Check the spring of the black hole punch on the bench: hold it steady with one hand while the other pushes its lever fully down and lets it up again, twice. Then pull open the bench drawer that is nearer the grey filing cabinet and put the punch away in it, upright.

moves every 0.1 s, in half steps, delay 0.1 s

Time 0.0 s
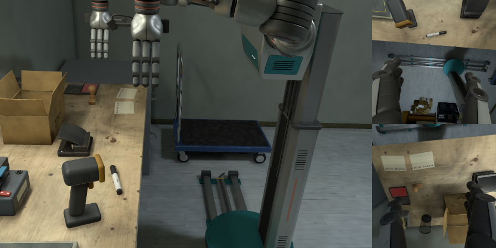C527 R425601597500600500506500400126t500425645i523574647m500574647r477574647e482554661 L477579479500600500494500600126t500576645i523426647m500426647r477426647e553534447

hold
B500503506
B500512521
B500521538
B501526547
B502525545
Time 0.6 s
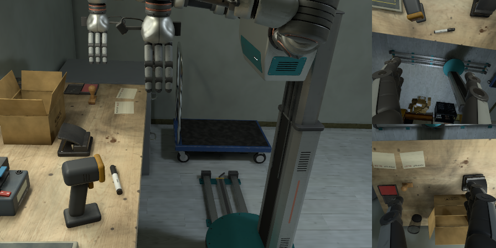C527 R426601579500600499514499401126t500425645i523574647m500574647r477574647e479554649 L487578465500600499486501599126t500576645i523426647m500426647r477426647e562533440

B501518532
B501507513
hold
hold
hold
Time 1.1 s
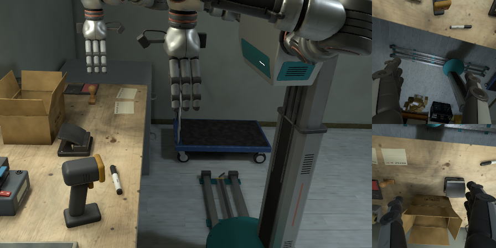C527 R428600558500600500521500402126t500425645i523574647m500574647r477574647e474554629 L498578450500600500479500598126t500576645i523426647m500426647r477426647e578534429

hold
hold
hold
hold
hold
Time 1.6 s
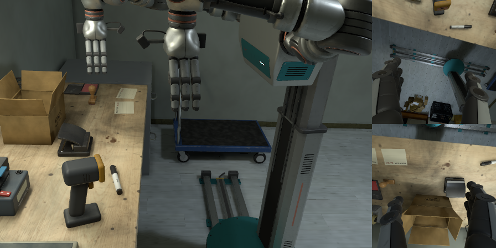C527 R428600557500600500521500402126t500425645i523574647m500574647r477574647e474554630 L498579449500600500479500598126t500576645i523426647m500426647r477426647e578534430

hold
hold
Rr500506498
Rr500516492
Rr500516492
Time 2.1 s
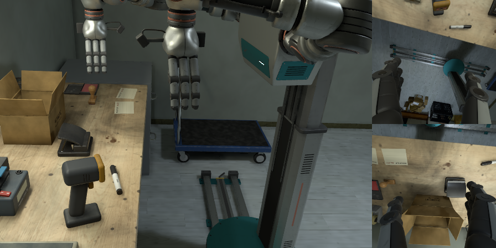C527 R428600558500600500521500402126t500425645i523574647m500574647r477577646e474554630 L498579449500600500479500598126t500576645i523426647m500426647r477426647e577534430

Rr500521486
Rr500515489
Rr500511491
hold
hold
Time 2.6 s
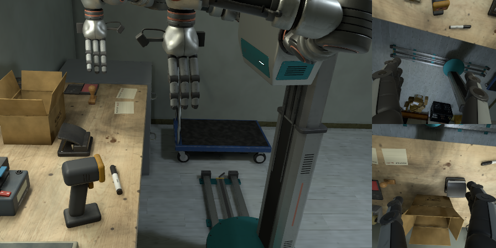C527 R428601558500600500521500402126t500424645i523574647m500574647r477601630e474554630 L498579449500600500479500598126t500576645i523426647m500426647r477426647e577534430

R504512486499502513500 L479510512501490503500t500497500i500503500m500503500r500503500
R506524472497504527500 L456522524504478506500t500491500i500509500m500509500r500509500
R507530466494504532500 L436536535507468508500t500488500i500512500m500512500r500512500
R508532462493504534500 L421544543507460510500t500490500i500511500m500511500r500511500e441508513
R509536460492504536500 L412548548508456512500t500492500i500511500m500511500r500511500
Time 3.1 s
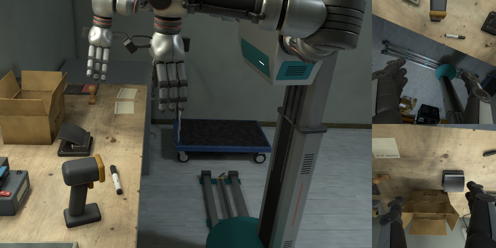C527 R429605552480598498518501402126t500424645i523574647m500574647r477602629e474556632 L487584455496600503461495592111t500566645i523437647m500437647r477437647e571533431

R509536460494504537500 L412548550508454512500t500493500i500511500m500511500r500511500
R511534461494504537500 L412546548508454512500t500494500i500511500m500511500r500511500
R511534461492504536500 L412546550509454515500t500493500i500509500m500509500r500509500
R511536461493502534500 L412548550509454515500t500493499i500504500m500504500r500504500
R508542462495502531500 L412548550508456512500t500492499i500503500m500503500r500503500
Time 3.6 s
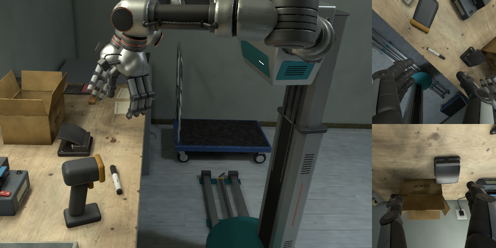C527 R431615541448585494514501401126t500424645i523574647m500574647r477603629e474563630 L462598469483598506427483566086t500556646i523452647m500452647r477452647e552535438

R508548464496502524500 L412548550508456512500t500499500
R507554466496502518500e509532467 L412548550507454514500t500490501i500508500m500508500r500508500e433510546
R506560468496500514500 L412548548507454514500t500497500i500501500m500501500r500501500e432510553
R505562469498500510500 L412546550507454514500t500493500i500502500m500502500r500502500
R506558472499500508500 L411546552508456512500t500499499i500497500m500497500r500497500
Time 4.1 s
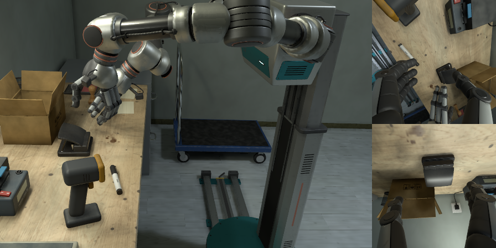C527 R432629531433573492512500401126t500424645i523574647m500574647r477603629e476572621 L438611483471596503408471528074t500548646i523457647m500457647r477457647e533539451

R504552476499500506500 L412548550508458512500
R502532486 L412546550506464511500
R502510496499500502500 L415544547504470511500
L429536540503478508500
L447524529502486505500
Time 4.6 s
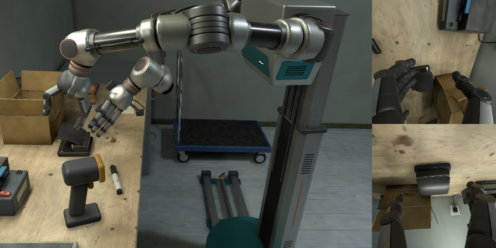C527 R433638527430571492511500401126t500424645i523574647m500574647r477603629e479580615 L414624496463593497407463494075t500547645i523454647m500454647r477454647e514549471

L472512514500492504500
L492504503
hold
hold
hold
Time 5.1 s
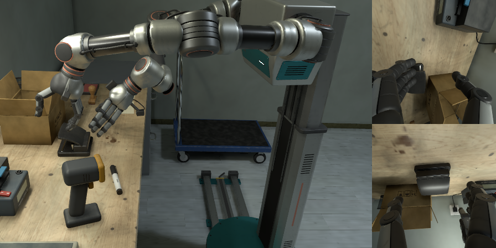C527 R433638527430571492512500401126t500424645i523574647m500574647r477603629e479580615 L408626499461592496409461489075t500547645i523454647m500454647r477454647e509554479

hold
R488520501 Lt500495500i500504500m500504500r500504500
R477542503
R470556499 Lt500495500i500505500m500505500r500505500
R467564496e514530480 Lt500495500i500505500m500505500r500505500
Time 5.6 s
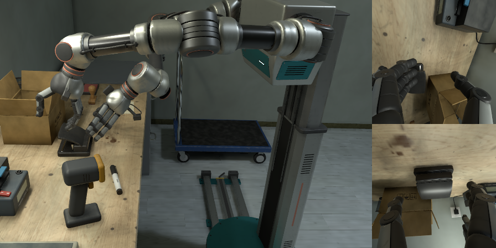C527 R430644527430571492511500401126t500424645i523574647m500574647r477603629e480582615 L408626499461592496409461489069t500544645i523457647m500457647r477457647e509554479

R470558498500500500500 Lt500495500i500505500m500505500r500505500
R477548498t500503500i500497500m500497500 L499500502t500495500i500505500m500505500r500505500
R481538498t500508500i500492500m500492500 L497504516t500495500i500505500m500505500r500505500
R486532498t500512500i500488500m500488500 L497508531t500495500i500505500m500505500r500505500
R491518500t500511500i500489500m500489500 L494512537t500495500i500505500m500505500r500505500
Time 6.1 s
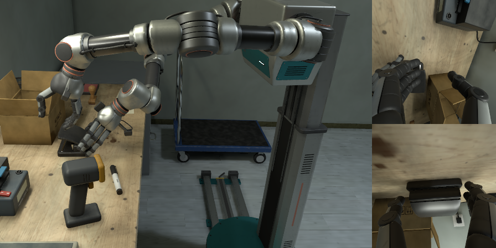C527 R423658526430571492511500401120t500430645i523567647m500567647r477603629e484590610 L408627502461592496409461489055t500537645i523464647m500464647r477464647e508554480

R497506501t500509500i500497500m500489500 L494512537t500495500i500505500m500505500r500505500
Rt500507499i500503500m500496499 L494512537t500495500i500506500m500506500r500506500
Rt500506499m500496499 L495512540t500495500i500506500m500506500r500506500
Rt500500501i500493501m500496501r500499501 L494512537t500495500i500506500m500506500r500506500
Rt500512503i500481502m500484502r500496504 L495514535498502499500t500495500i500506500m500506500r500506500
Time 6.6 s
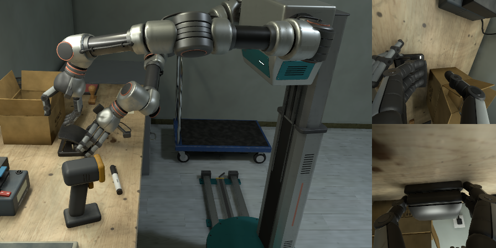C527 R422659526430571492511500401100t500441645i523566647m500559646r477603629e484592609 L407630512461592496409461489041t500531645i523472647m500472647r477472647e506556487

Rt500526502i500470502m500474501r500494505 L495516531t500495500i500506500m500506500r500506500
Rt500532501i500471502m500473500r500494505 L497520527500500500500t500495500i500506500m500506500r500506500
Rt500534499i500470500m500471498r500494505 L496526518t500495500i500506500m500506500r500506500
Rt500534498r500494505 L497532512t500495500i500506500m500506500r500506500
Ri500470500r500493505 L498536504t500495500i500506500m500506500r500506500
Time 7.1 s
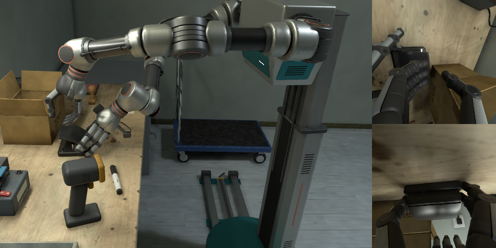C527 R422659526430571491511499401097t500441646i523561647m500556647r477596635e484592609 L406635519461592495408461490025t500524645i523481647m500481647r477481647e504560494

Rm500470498 L500536500t500495500i500506500m500506500r500506500
L500522500t500495500i500506500m500506500r500506500
Rm500470499r500496502 Lt500495500i500506500m500506500r500506500
Rr500495503 Lt500495500i500506500m500506500r500506500
Lt500495500i500506499m500506499r500506499
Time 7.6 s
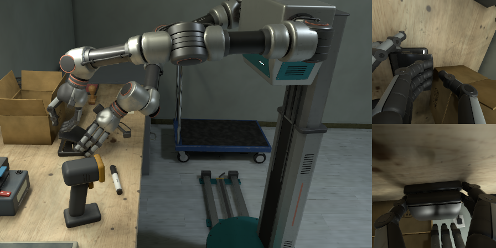C527 R422659526430571491511499401097t500441645i523561647m500556647r477587641e484592610 L406641520461592495408461490010t500517645i523490647m500490647r477490647e503564495

Rr500495502 Lt500495500i500506499m500505499r500505499
L498504499t500495500
L498516499t500495500i500502500m500502500r500502500
Rr500496502 L497528501t500495500
L494534499t500495500
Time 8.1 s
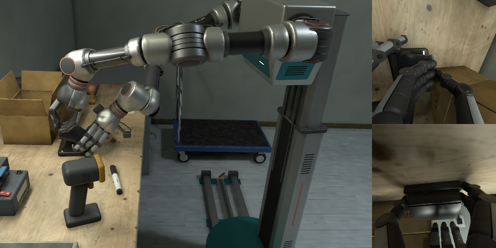C527 R422659526430571491511499401097t500441645i523561647m500556647r477581643e484592610 L405643520461592495408461490000t500511645i523496646m500495647r477495646e503566496

L492536499t500495498i500503499m500503499r500503499
L494538499t500495497i500502499
L496538498t500496498r500501500
L498534499t500496498
L500528500t500496498m500499501
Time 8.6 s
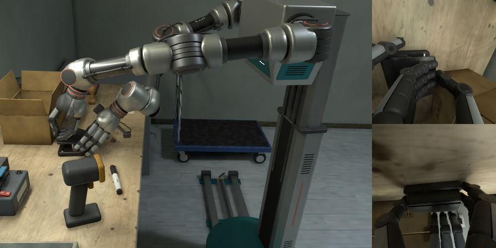C527 R422659526430571491511499401097t500441645i523561647m500556647r477578645e484592609 L404650520461592496409461489000t500511645i523499645m500498645r477499645e503573499

Lt500496498
L498526499m500497502
Lm500496502
Lt500496498
L496520498i500497502
L498510499m500495503
L498496499
L503482499t500497498
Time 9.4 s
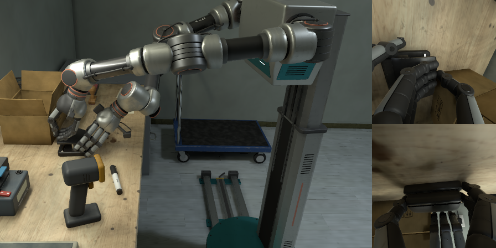C527 R422659526430571491511499401097t500441645i523561647m500556647r477578645e484592609 L404650520461592495409460490000t500512645i523500645m500499644r477501645e503573499

L506474501
L504470500
L503470499t500498499m500498501
L500474500t500497499i500501500
L502482501t500486494i500506497m500507497r500506497
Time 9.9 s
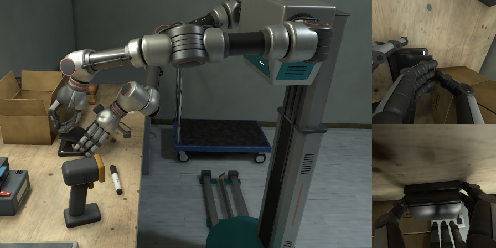C527 R422659526430571491511499401097t500441645i523561647m500556647r477578645e484592610 L405643520461592495409461490000t500511644i523498646m500495646r477498646e503566495

Lt500476486i500512493m500513493r500512493
Lt500475484i500512493m500515492r500513493
L498506499t500485490i500505498m500512494r500505498
L498512499t500494496i500497502m500510496r500497502
L500522500t500501500i500493504m500508497r500492504
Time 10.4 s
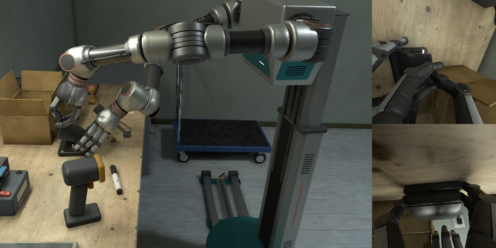C527 R422659526430571491511499401097t500441645i523561647m500556647r477578645e484592610 L406641520461592495409461490000t500501640i523509640m500491647r477510640e503564495

L498530499t500507503i500491505m500504499r500490505
L492534499t500508503i500492504m500502499r500492504
L489536500m500501500
L494538499t500504501
L496538500
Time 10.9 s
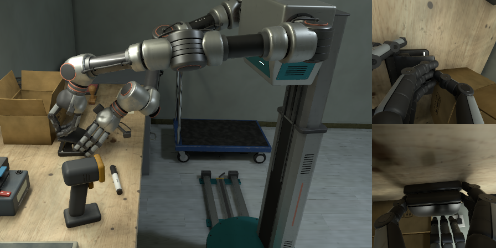C527 R422659526430571491511499401097t500441645i523561647m500556647r477578645e484592610 L405648520461592495408461490000t500508642i523499646m500494646r477499646e503571498

L496532498
L498528499
hold
hold
Lt500499500
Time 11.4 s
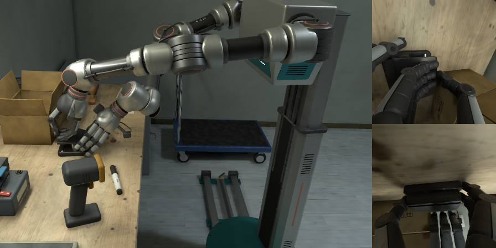C527 R422659526430570491511499401097t500441645i523561647m500556647r477578645e484592609 L405651520461592495409460490000t500512643i523500645m500498644r477501645e503573499

L496522498
L496512498m500494503
L496498498
L500482500t500499500
L504472500e499466487
L504470500t500493497i500502499m500500501r500502499
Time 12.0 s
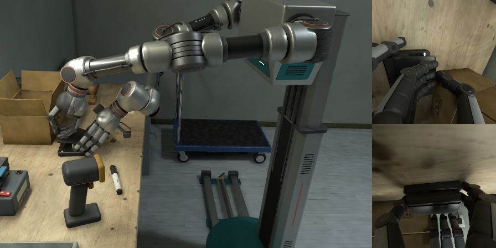C527 R422659526430571491511499401097t500441645i523561647m500556647r477578645e484592610 L405648520461592495409461490000t500512643i523499645m500496644r477499645e503570498

L503470499t500482490i500509496m500508497r500508496
L501476498t500474484i500513493m500515493r500513493
L500482500t500481488i500509495m500513494r500509495
L500492500t500490494i500501499m500510495r500501499
Lt500498499i500494503m500508497r500494503
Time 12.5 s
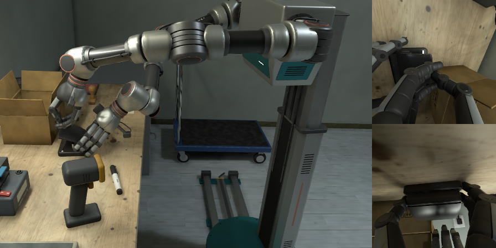C527 R422659526430571491511499401097t500441645i523561647m500556647r477578645e484592610 L406641520461592495409461490000t500501639i523509640m500492647r477509640e503564495

Lt500505502i500491505m500505499r500491505
Lt500510504i500490505m500502500r500490505
L500500500t500508503
Lt500504501i500497501r500497501
L510488492t500489495i500505497m500508496r500505497
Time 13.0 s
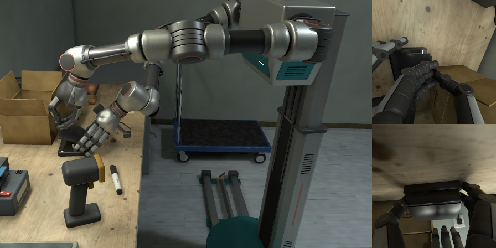C527 R422659526430571491511499401097t500441645i523561647m500556647r477578645e484592610 L406640520461592495408461490000t500509642i523499645m500492647r477499645e503563495

L527470479t500505502i500498501m500498500r500498501
L540460455t500506503m500499501
L548462427t500506503m500500501
L552470409t500503502m500502500
L552478400t500500501e552476405
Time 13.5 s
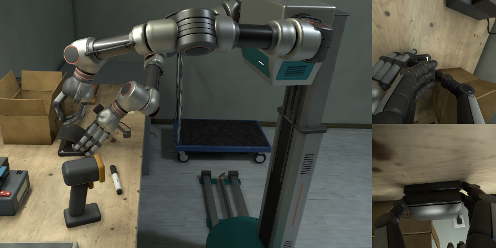C527 R422659526430571491511499401097t500441645i523561647m500556647r477578645e484592610 L414633510461592495409460490002t500512643i523497646m500492647r477497646e508552481

L550482400t500499501e556486409
L550484404503498497500t500498501m500501500
L556490424512492497500t500497500m500501500
L561502448521484496500t500499500i500495500m500497500r500495500
L565512477532476497500t500505500i500489500m500491500r500489500
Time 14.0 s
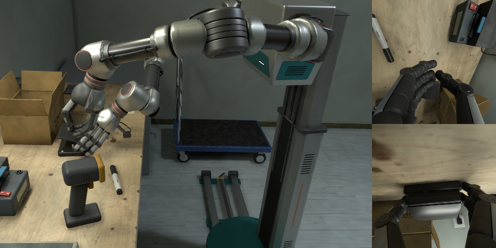C527 R422659526430571491511499401097t500441645i523561646m500556647r477578645e484592610 L429628485462592498409462486000t500511645i523497647m500494647r477497646e524548457

L572522502541470497500t500511500i500484500m500486500r500484500
L575528514546466496500t500515500i500482500m500483500r500482500
L575530519548466495500t500513500i500486500m500487500r500486500
L575530519550466496500
L578532518550464496500
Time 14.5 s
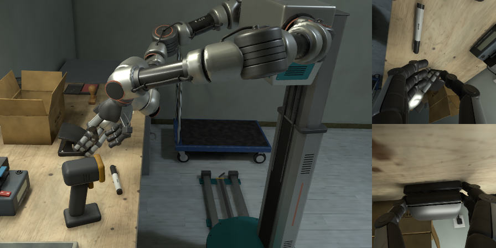C527 R422659526430571491511499401097t500441645i523561647m500556647r477578645e484592610 L449633485461589522418477448029t500523645i523477646m500477647r477477646e542554439

L577530519550464496500e581536458
L576530521550466496500e584540465
L578532522550466496500
L579534520550466496500
L574532520547466497500
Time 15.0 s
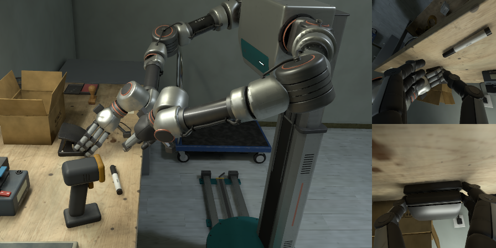C527 R422659526430571491511499401097t500441645i523561646m500556647r477578645e484592610 L470641492452575546441511420036t500528645i523474647m500474647r477474646e565565428

Ri500471500 L566530523547466497500
L550528525540472498500
L532528521529478498500
L519526522525482498500
L513524524522484499500
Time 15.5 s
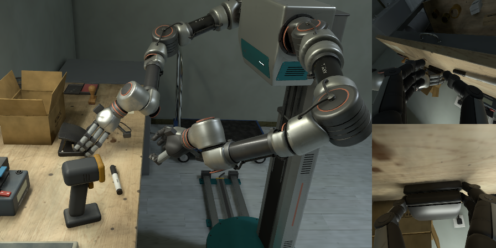C527 R422659526430571491511499401097t500441645i523561646m500556647r477578645e484592610 L485648498439556556465545417036t500528645i523474647m500474647r477474646e586581425

L512528527522484499500
L507532534527480499500
L501538536529478500500
L500540539529476498500
L497548551537472497500
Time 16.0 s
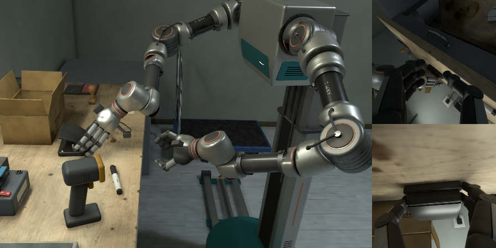C527 R422659526430571491511499401097t500441645i523561646m500556647r477578645e484592610 L487656506430543557480564426036t500528645i523474647m500474647r477474646e596604433

L496558562545466498500
L499564565547462497500
L500566568547462497500
L496564571547464497500
L496564573547464497500
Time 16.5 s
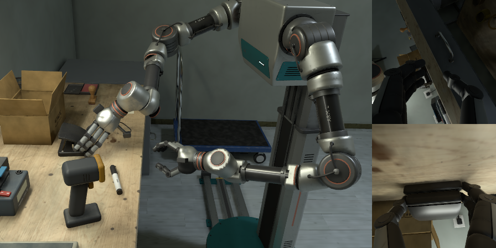C527 R422659526430571491511499401097t500441645i523561646m500556647r477578645e484592610 L486671522415524546501589455036t500528645i523474647m500474647r477474646e614641469

L494562572546464496500
L490560566544466496500
L478552545529478498500
L468542518512490499500
L474524504
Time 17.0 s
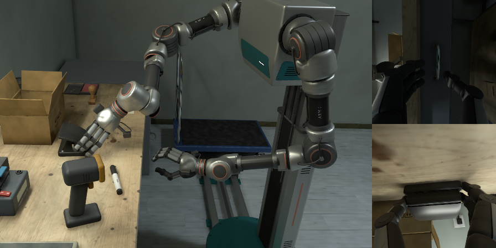C527 R422659526430571491511499401097t500441645i523561646m500556647r477578645e484592609 L484688538404512526511599495036t500528645i523474647m500474647r477474646e619653520

hold
L498500499500500500500
hold
L497500501t500498500i500502500m500503500r500502500
L480502506t500495500i500505500m500505500r500505500
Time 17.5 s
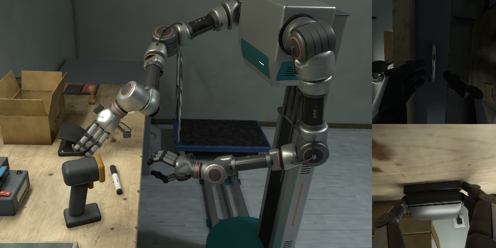C527 R422659526430571491511499401097t500441645i523561646m500556647r477578645e484592610 L480691538404512525511599497036t500528645i523474647m500474647r477474646e615654523

L459504512
L452506513i500501500m500502500r500501500
L455506512t500489497i500505499m500506498r500505499
L457506511t500496500i500504500m500505500r500504500
L462504511t500496500i500504500m500505500
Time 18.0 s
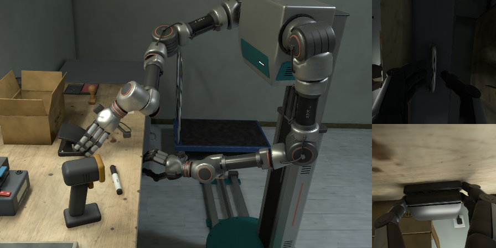C527 R422659526430571491511499401097t500441645i523561646m500556647r477578645e484592610 L471692541404512525511599497025t500522644i523478646m500479646r477478646e605656525

L475502506t500498502i500504501m500503501r500504501
Lt500497501i500504500m500505500r500504500
Lt500496500i500505500m500505500r500505500
Lt500495500i500505500m500505500r500505500
Lt500495500i500505500m500505500r500505500
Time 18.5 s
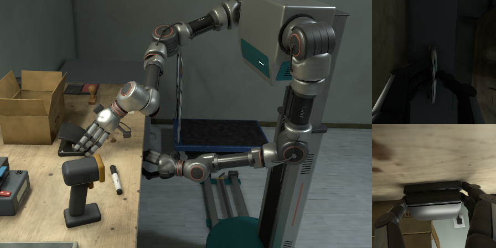C527 R422659526430571491511499401097t500441645i523561646m500556647r477578645e484592610 L465692543404512525511599497012t500516645i523485647m500486647r477484646e600656526

Lt500495500i500501500m500505500r500505500
Lt500495500m500505500r500505500
Lt500495500m500505500r500505500
Lt500499500r500505500
Lt500494497i500505498m500504498r500503499
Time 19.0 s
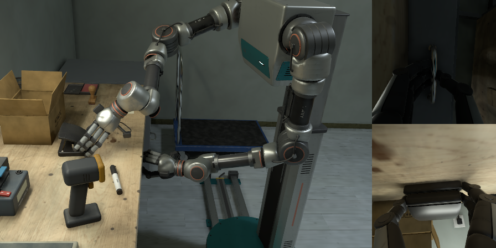C527 R422659526430571491511499401097t500441645i523561646m500556647r477578645e484592610 L465692543404512525512599497000t500510645i523486647m500493647r477492647e600656526

Lt500483491i500512496m500509495r500507496
Lt500473483i500517493m500515492r500512493
Lt500472482i500517492m500515492r500512493
L504500500t500474483i500518492r500508496
L509498500i500519492r500504498
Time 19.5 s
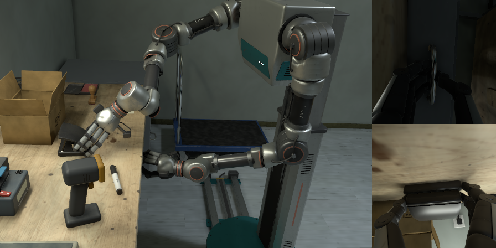C527 R422659526430571491511499401097t500441645i523561646m500556647r477578645e484592610 L465693543404512525512599497000t500506643i523487646m500496645r477501642e599656526

L515498500t500476485
L520498500
L526498501
L532498501t500475484i500517493m500514493r500506497
L548498502
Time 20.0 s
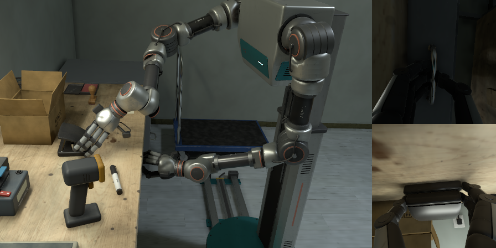C527 R422659526430571491512499401097t500441645i523561646m500556647r477578645e484592610 L466693543404512525512599498000t500506643i523487647m500496646r477501642e601656527

L560498503
L573498503
L582496504
L592496505
L603496505i500519492r500504498
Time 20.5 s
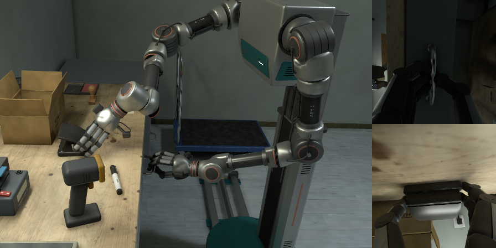C527 R422659526430571491511499401097t500441645i523561646m500556647r477578645e484592610 L481693544404512525512599497000t500504642i523487647m500498645r477503642e614654527

L608496505
L608496505m500516492
L608496505
L607496507
L607496507
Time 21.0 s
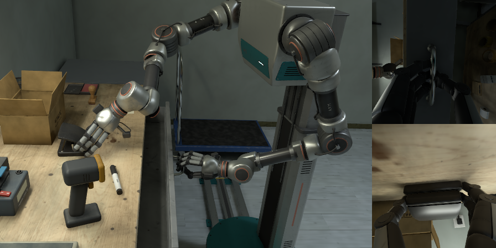C527 R422659526430571491511499401097t500441645i523561646m500556647r477578645e484592610 L508693545404512525512599497000t500504643i523488647m500493647r477503642e637645530

R502498501 L606496504r500503499
R506480501 L606496504
R515458500 L605496506
R524442500e485462513 L600496506t500476484r500504498
R532436501e484462515 L592496505
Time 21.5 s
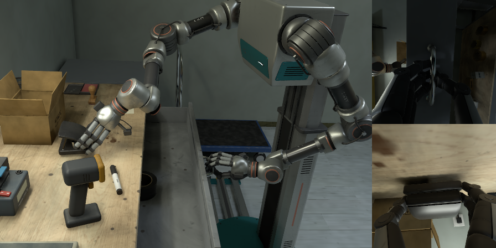C527 R423656526430571492512500401097t500441645i523561646m500556647r477578645e483590611 L535693547404512525512599497000t500504643i523488647m500493648r477503642e656632532

R533440504e485466513 L573496503
R530448502e489472510 L554496502
R517466501e494482504 L532496501m500519490r500503498
Re498494499 Li500512494r500502499
Lt500479486i500508497m500521490
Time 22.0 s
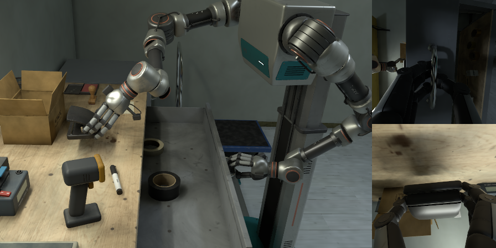C527 R431642527430571492512500401097t500441645i523561646m500556647r477578645e480582614 L552693548404512525512599497000t500501641i523497644m500491648r477507640e664623533

Li500507497
R504496502 Lt500483489i500506497m500517492
R521496512499490502500 Lt500493497i500502499m500507498
R542498523499476502500 Lt500501500i500499500m500499500r500499500
R562498537500462500500 Lt500501500i500499500r500498500
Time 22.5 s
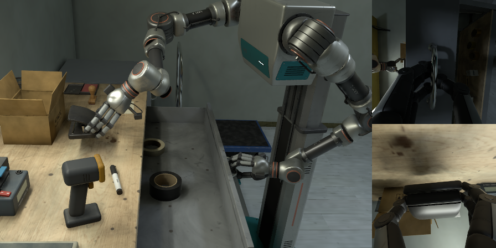C527 R433642527430571490515500401097t500441645i523561646m500556647r477578645e479581617 L552693548404512525511599497000t500501641i523497644m500490648r477508639e664623533

R578498546500454500500e478484598 Lt500501499i500498499m500499499r500497500
R585498550500450500500e483482600 L502500501t500501499i500497499m500498499r500497500
R585500550500450500500e489484596 Lt500505500i500494500m500495499r500492502
R586498548500450500500 Lt500515502i500484502m500491499r500482505
R586498548500448500500 Lt500522503i500480503m500488499r500476506
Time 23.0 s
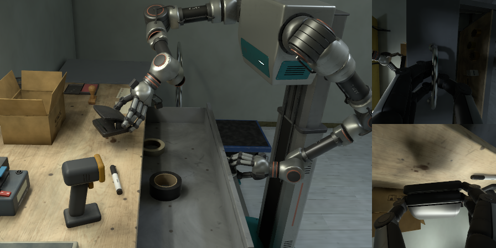C527 R453642539440571462554500416097t500441645i523561646m500556647r477578645e474578642 L552693548404512525511599497000t500505641i523493643m500487648r477504640e664623533

R584498547500448500500 Lt500524502i500479502m500485499r500478504
R583500549500448500500 L503500499t500521502i500482502m500485500r500477503
R583500549500448500500e512480576 L520498494t500514501i500490501r500481502
R584498547500448500500 L541494488t500502500i500502500m500501500r500488502
R585498545501448498500 L550494481t500503500i500499500m500498500r500492500
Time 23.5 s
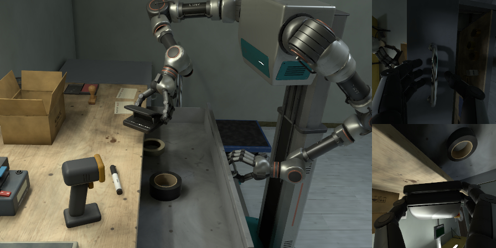C527 R477642551465571438587501451097t500441645i523561646m500556647r477578645e476574665 L554692547404512525512599497047t500532645i523467647m500468647r477472646e665622533

R583500544501450498500 L546494470t500508500i500493500m500493500r500492500
R578508542498454499500 L533496456t500514500i500486500m500486500r500488500
R569518538498458499500 L518498445t500518500i500483500m500483500r500484500
R553536528500466500500 L511500441t500519500i500482500m500482500r500482500
R536552518500476500500 L508500444t500519500i500482500m500482500r500482500
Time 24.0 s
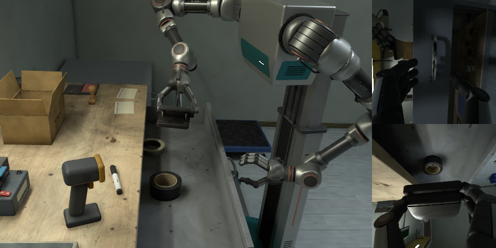C527 R499644563495571429600501494097t500441645i523561646m500556647r477578645e479570679 L564691537404512525512599497070t500544645i523456647m500456647r477456647e670616526

R519570511501488498500 L504500467t500520499i500483499m500483499r500482499
R508582506499496497500 L500500489t500520500i500484500m500486500r500482500
R503590503498498499500 Lt500513500i500491500m500486499r500490500
R501592503 Lt500507500i500492499r500493499
R502592501 Lt500504500r500498500
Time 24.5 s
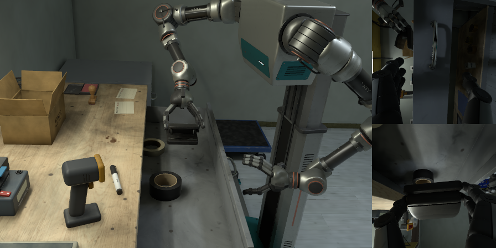C527 R504664565504571430600500506097t500441645i523561646m500556647r477578645e483586680 L565691530404512525512599497124t500572646i523430647m500430647r477428647e671616521

R500592500 Li500497500r500498500
R501586503 Lt500502499
R501578503
R499558502
R500538500
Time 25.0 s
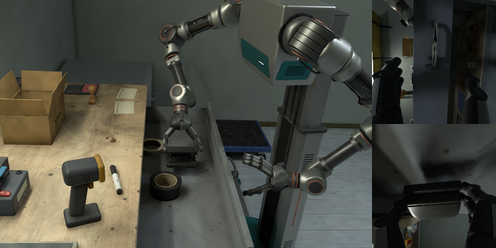C527 R504689566504571430600500506097t500441645i523561646m500556647r477578645e490606679 L565691530404512525512599497126t500575645i523426647m500426646r477426647e671616521

R502530501
R500526500
R499516502
hold
hold
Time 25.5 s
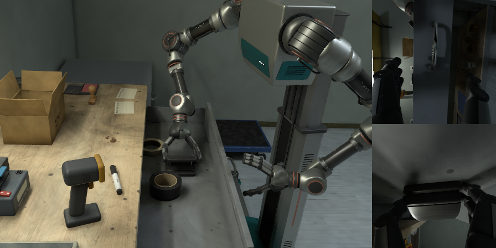C527 R504698565504571429600500506097t500441645i523561646m500556647r477578645e494612678 L565691530404512525512599497126t500576645i523426647m500426646r477426647e671616521

R500500500t500527501i500477502m500476500
Rt500510501i500491501m500491501
R500498500t500499500i500501500m500501500
R500496500
R500494500t500499500i500502500m500502500
R500490500t500499500i500502500m500502500
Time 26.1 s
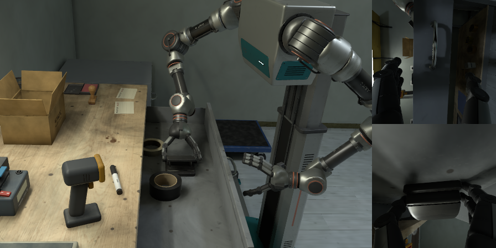C527 R504697566504571429600500506101t500438645i523563646m500557647r477578645e494612678 L565691530404512525512599497126t500576645i523426647m500426646r477426647e671616521

R501476503t500496500i500505500m500506500r500503499
R502456505t500491501i500509500m500512500r500513493
R501440507t500485499i500509500m500514500r500515491
R499430508t500490500r500513491
R499426508i500502501r500513491
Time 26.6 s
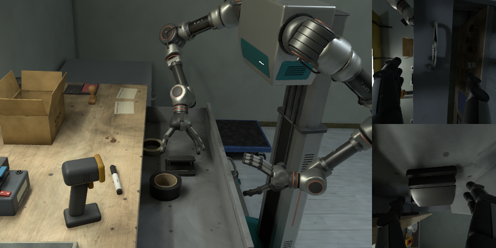C527 R504686567504571429600500506126t500426645i523573646m500572647r477590639e490605680 L565691530404512525512599497126t500576645i523426647m500426646r477426647e671616521

R500424509
R500420511t500501500r500506495
R499416513r500502498
R498412514r500503497
R498410514r500503497e486410511
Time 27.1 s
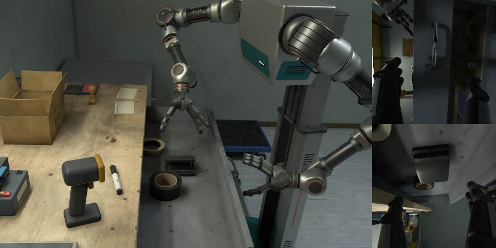C527 R504663570504571429600500505126t500425645i523574647m500574647r477599632e485587684 L565691530404512525511599497126t500576645i523426647m500426646r477426647e671616521

R499426513r500504496e491420511
R500446509e498446505
R500472504e499470506
R499492502e500492500
hold
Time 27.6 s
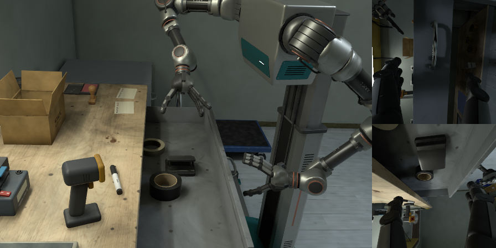C527 R504648573504571429600500505126t500425645i523574647m500574647r477599632e483569687 L565691530404512525511599497126t500576645i523426647m500426646r477426647e670616521

hold
hold
hold
hold
hold
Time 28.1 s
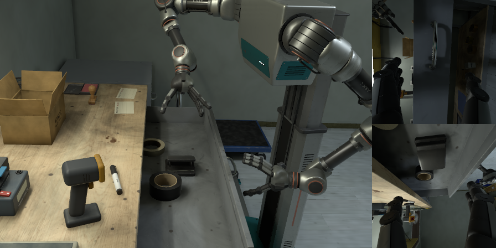C527 R504648573504571429600500506126t500425645i523574647m500574647r477599632e483569687 L565691530404512525512599497126t500576645i523426647m500426646r477426647e671616521

hold
hold
hold
hold
hold
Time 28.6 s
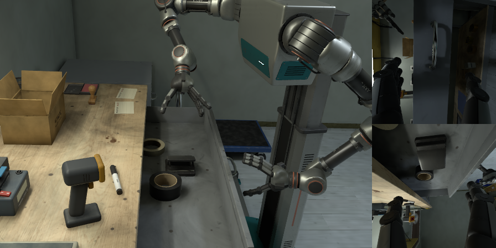C527 R504648573504571429600500506126t500425645i523574647m500574647r477599632e483569687 L565691530404512525512599497126t500576645i523426647m500426646r477426647e671616521

done
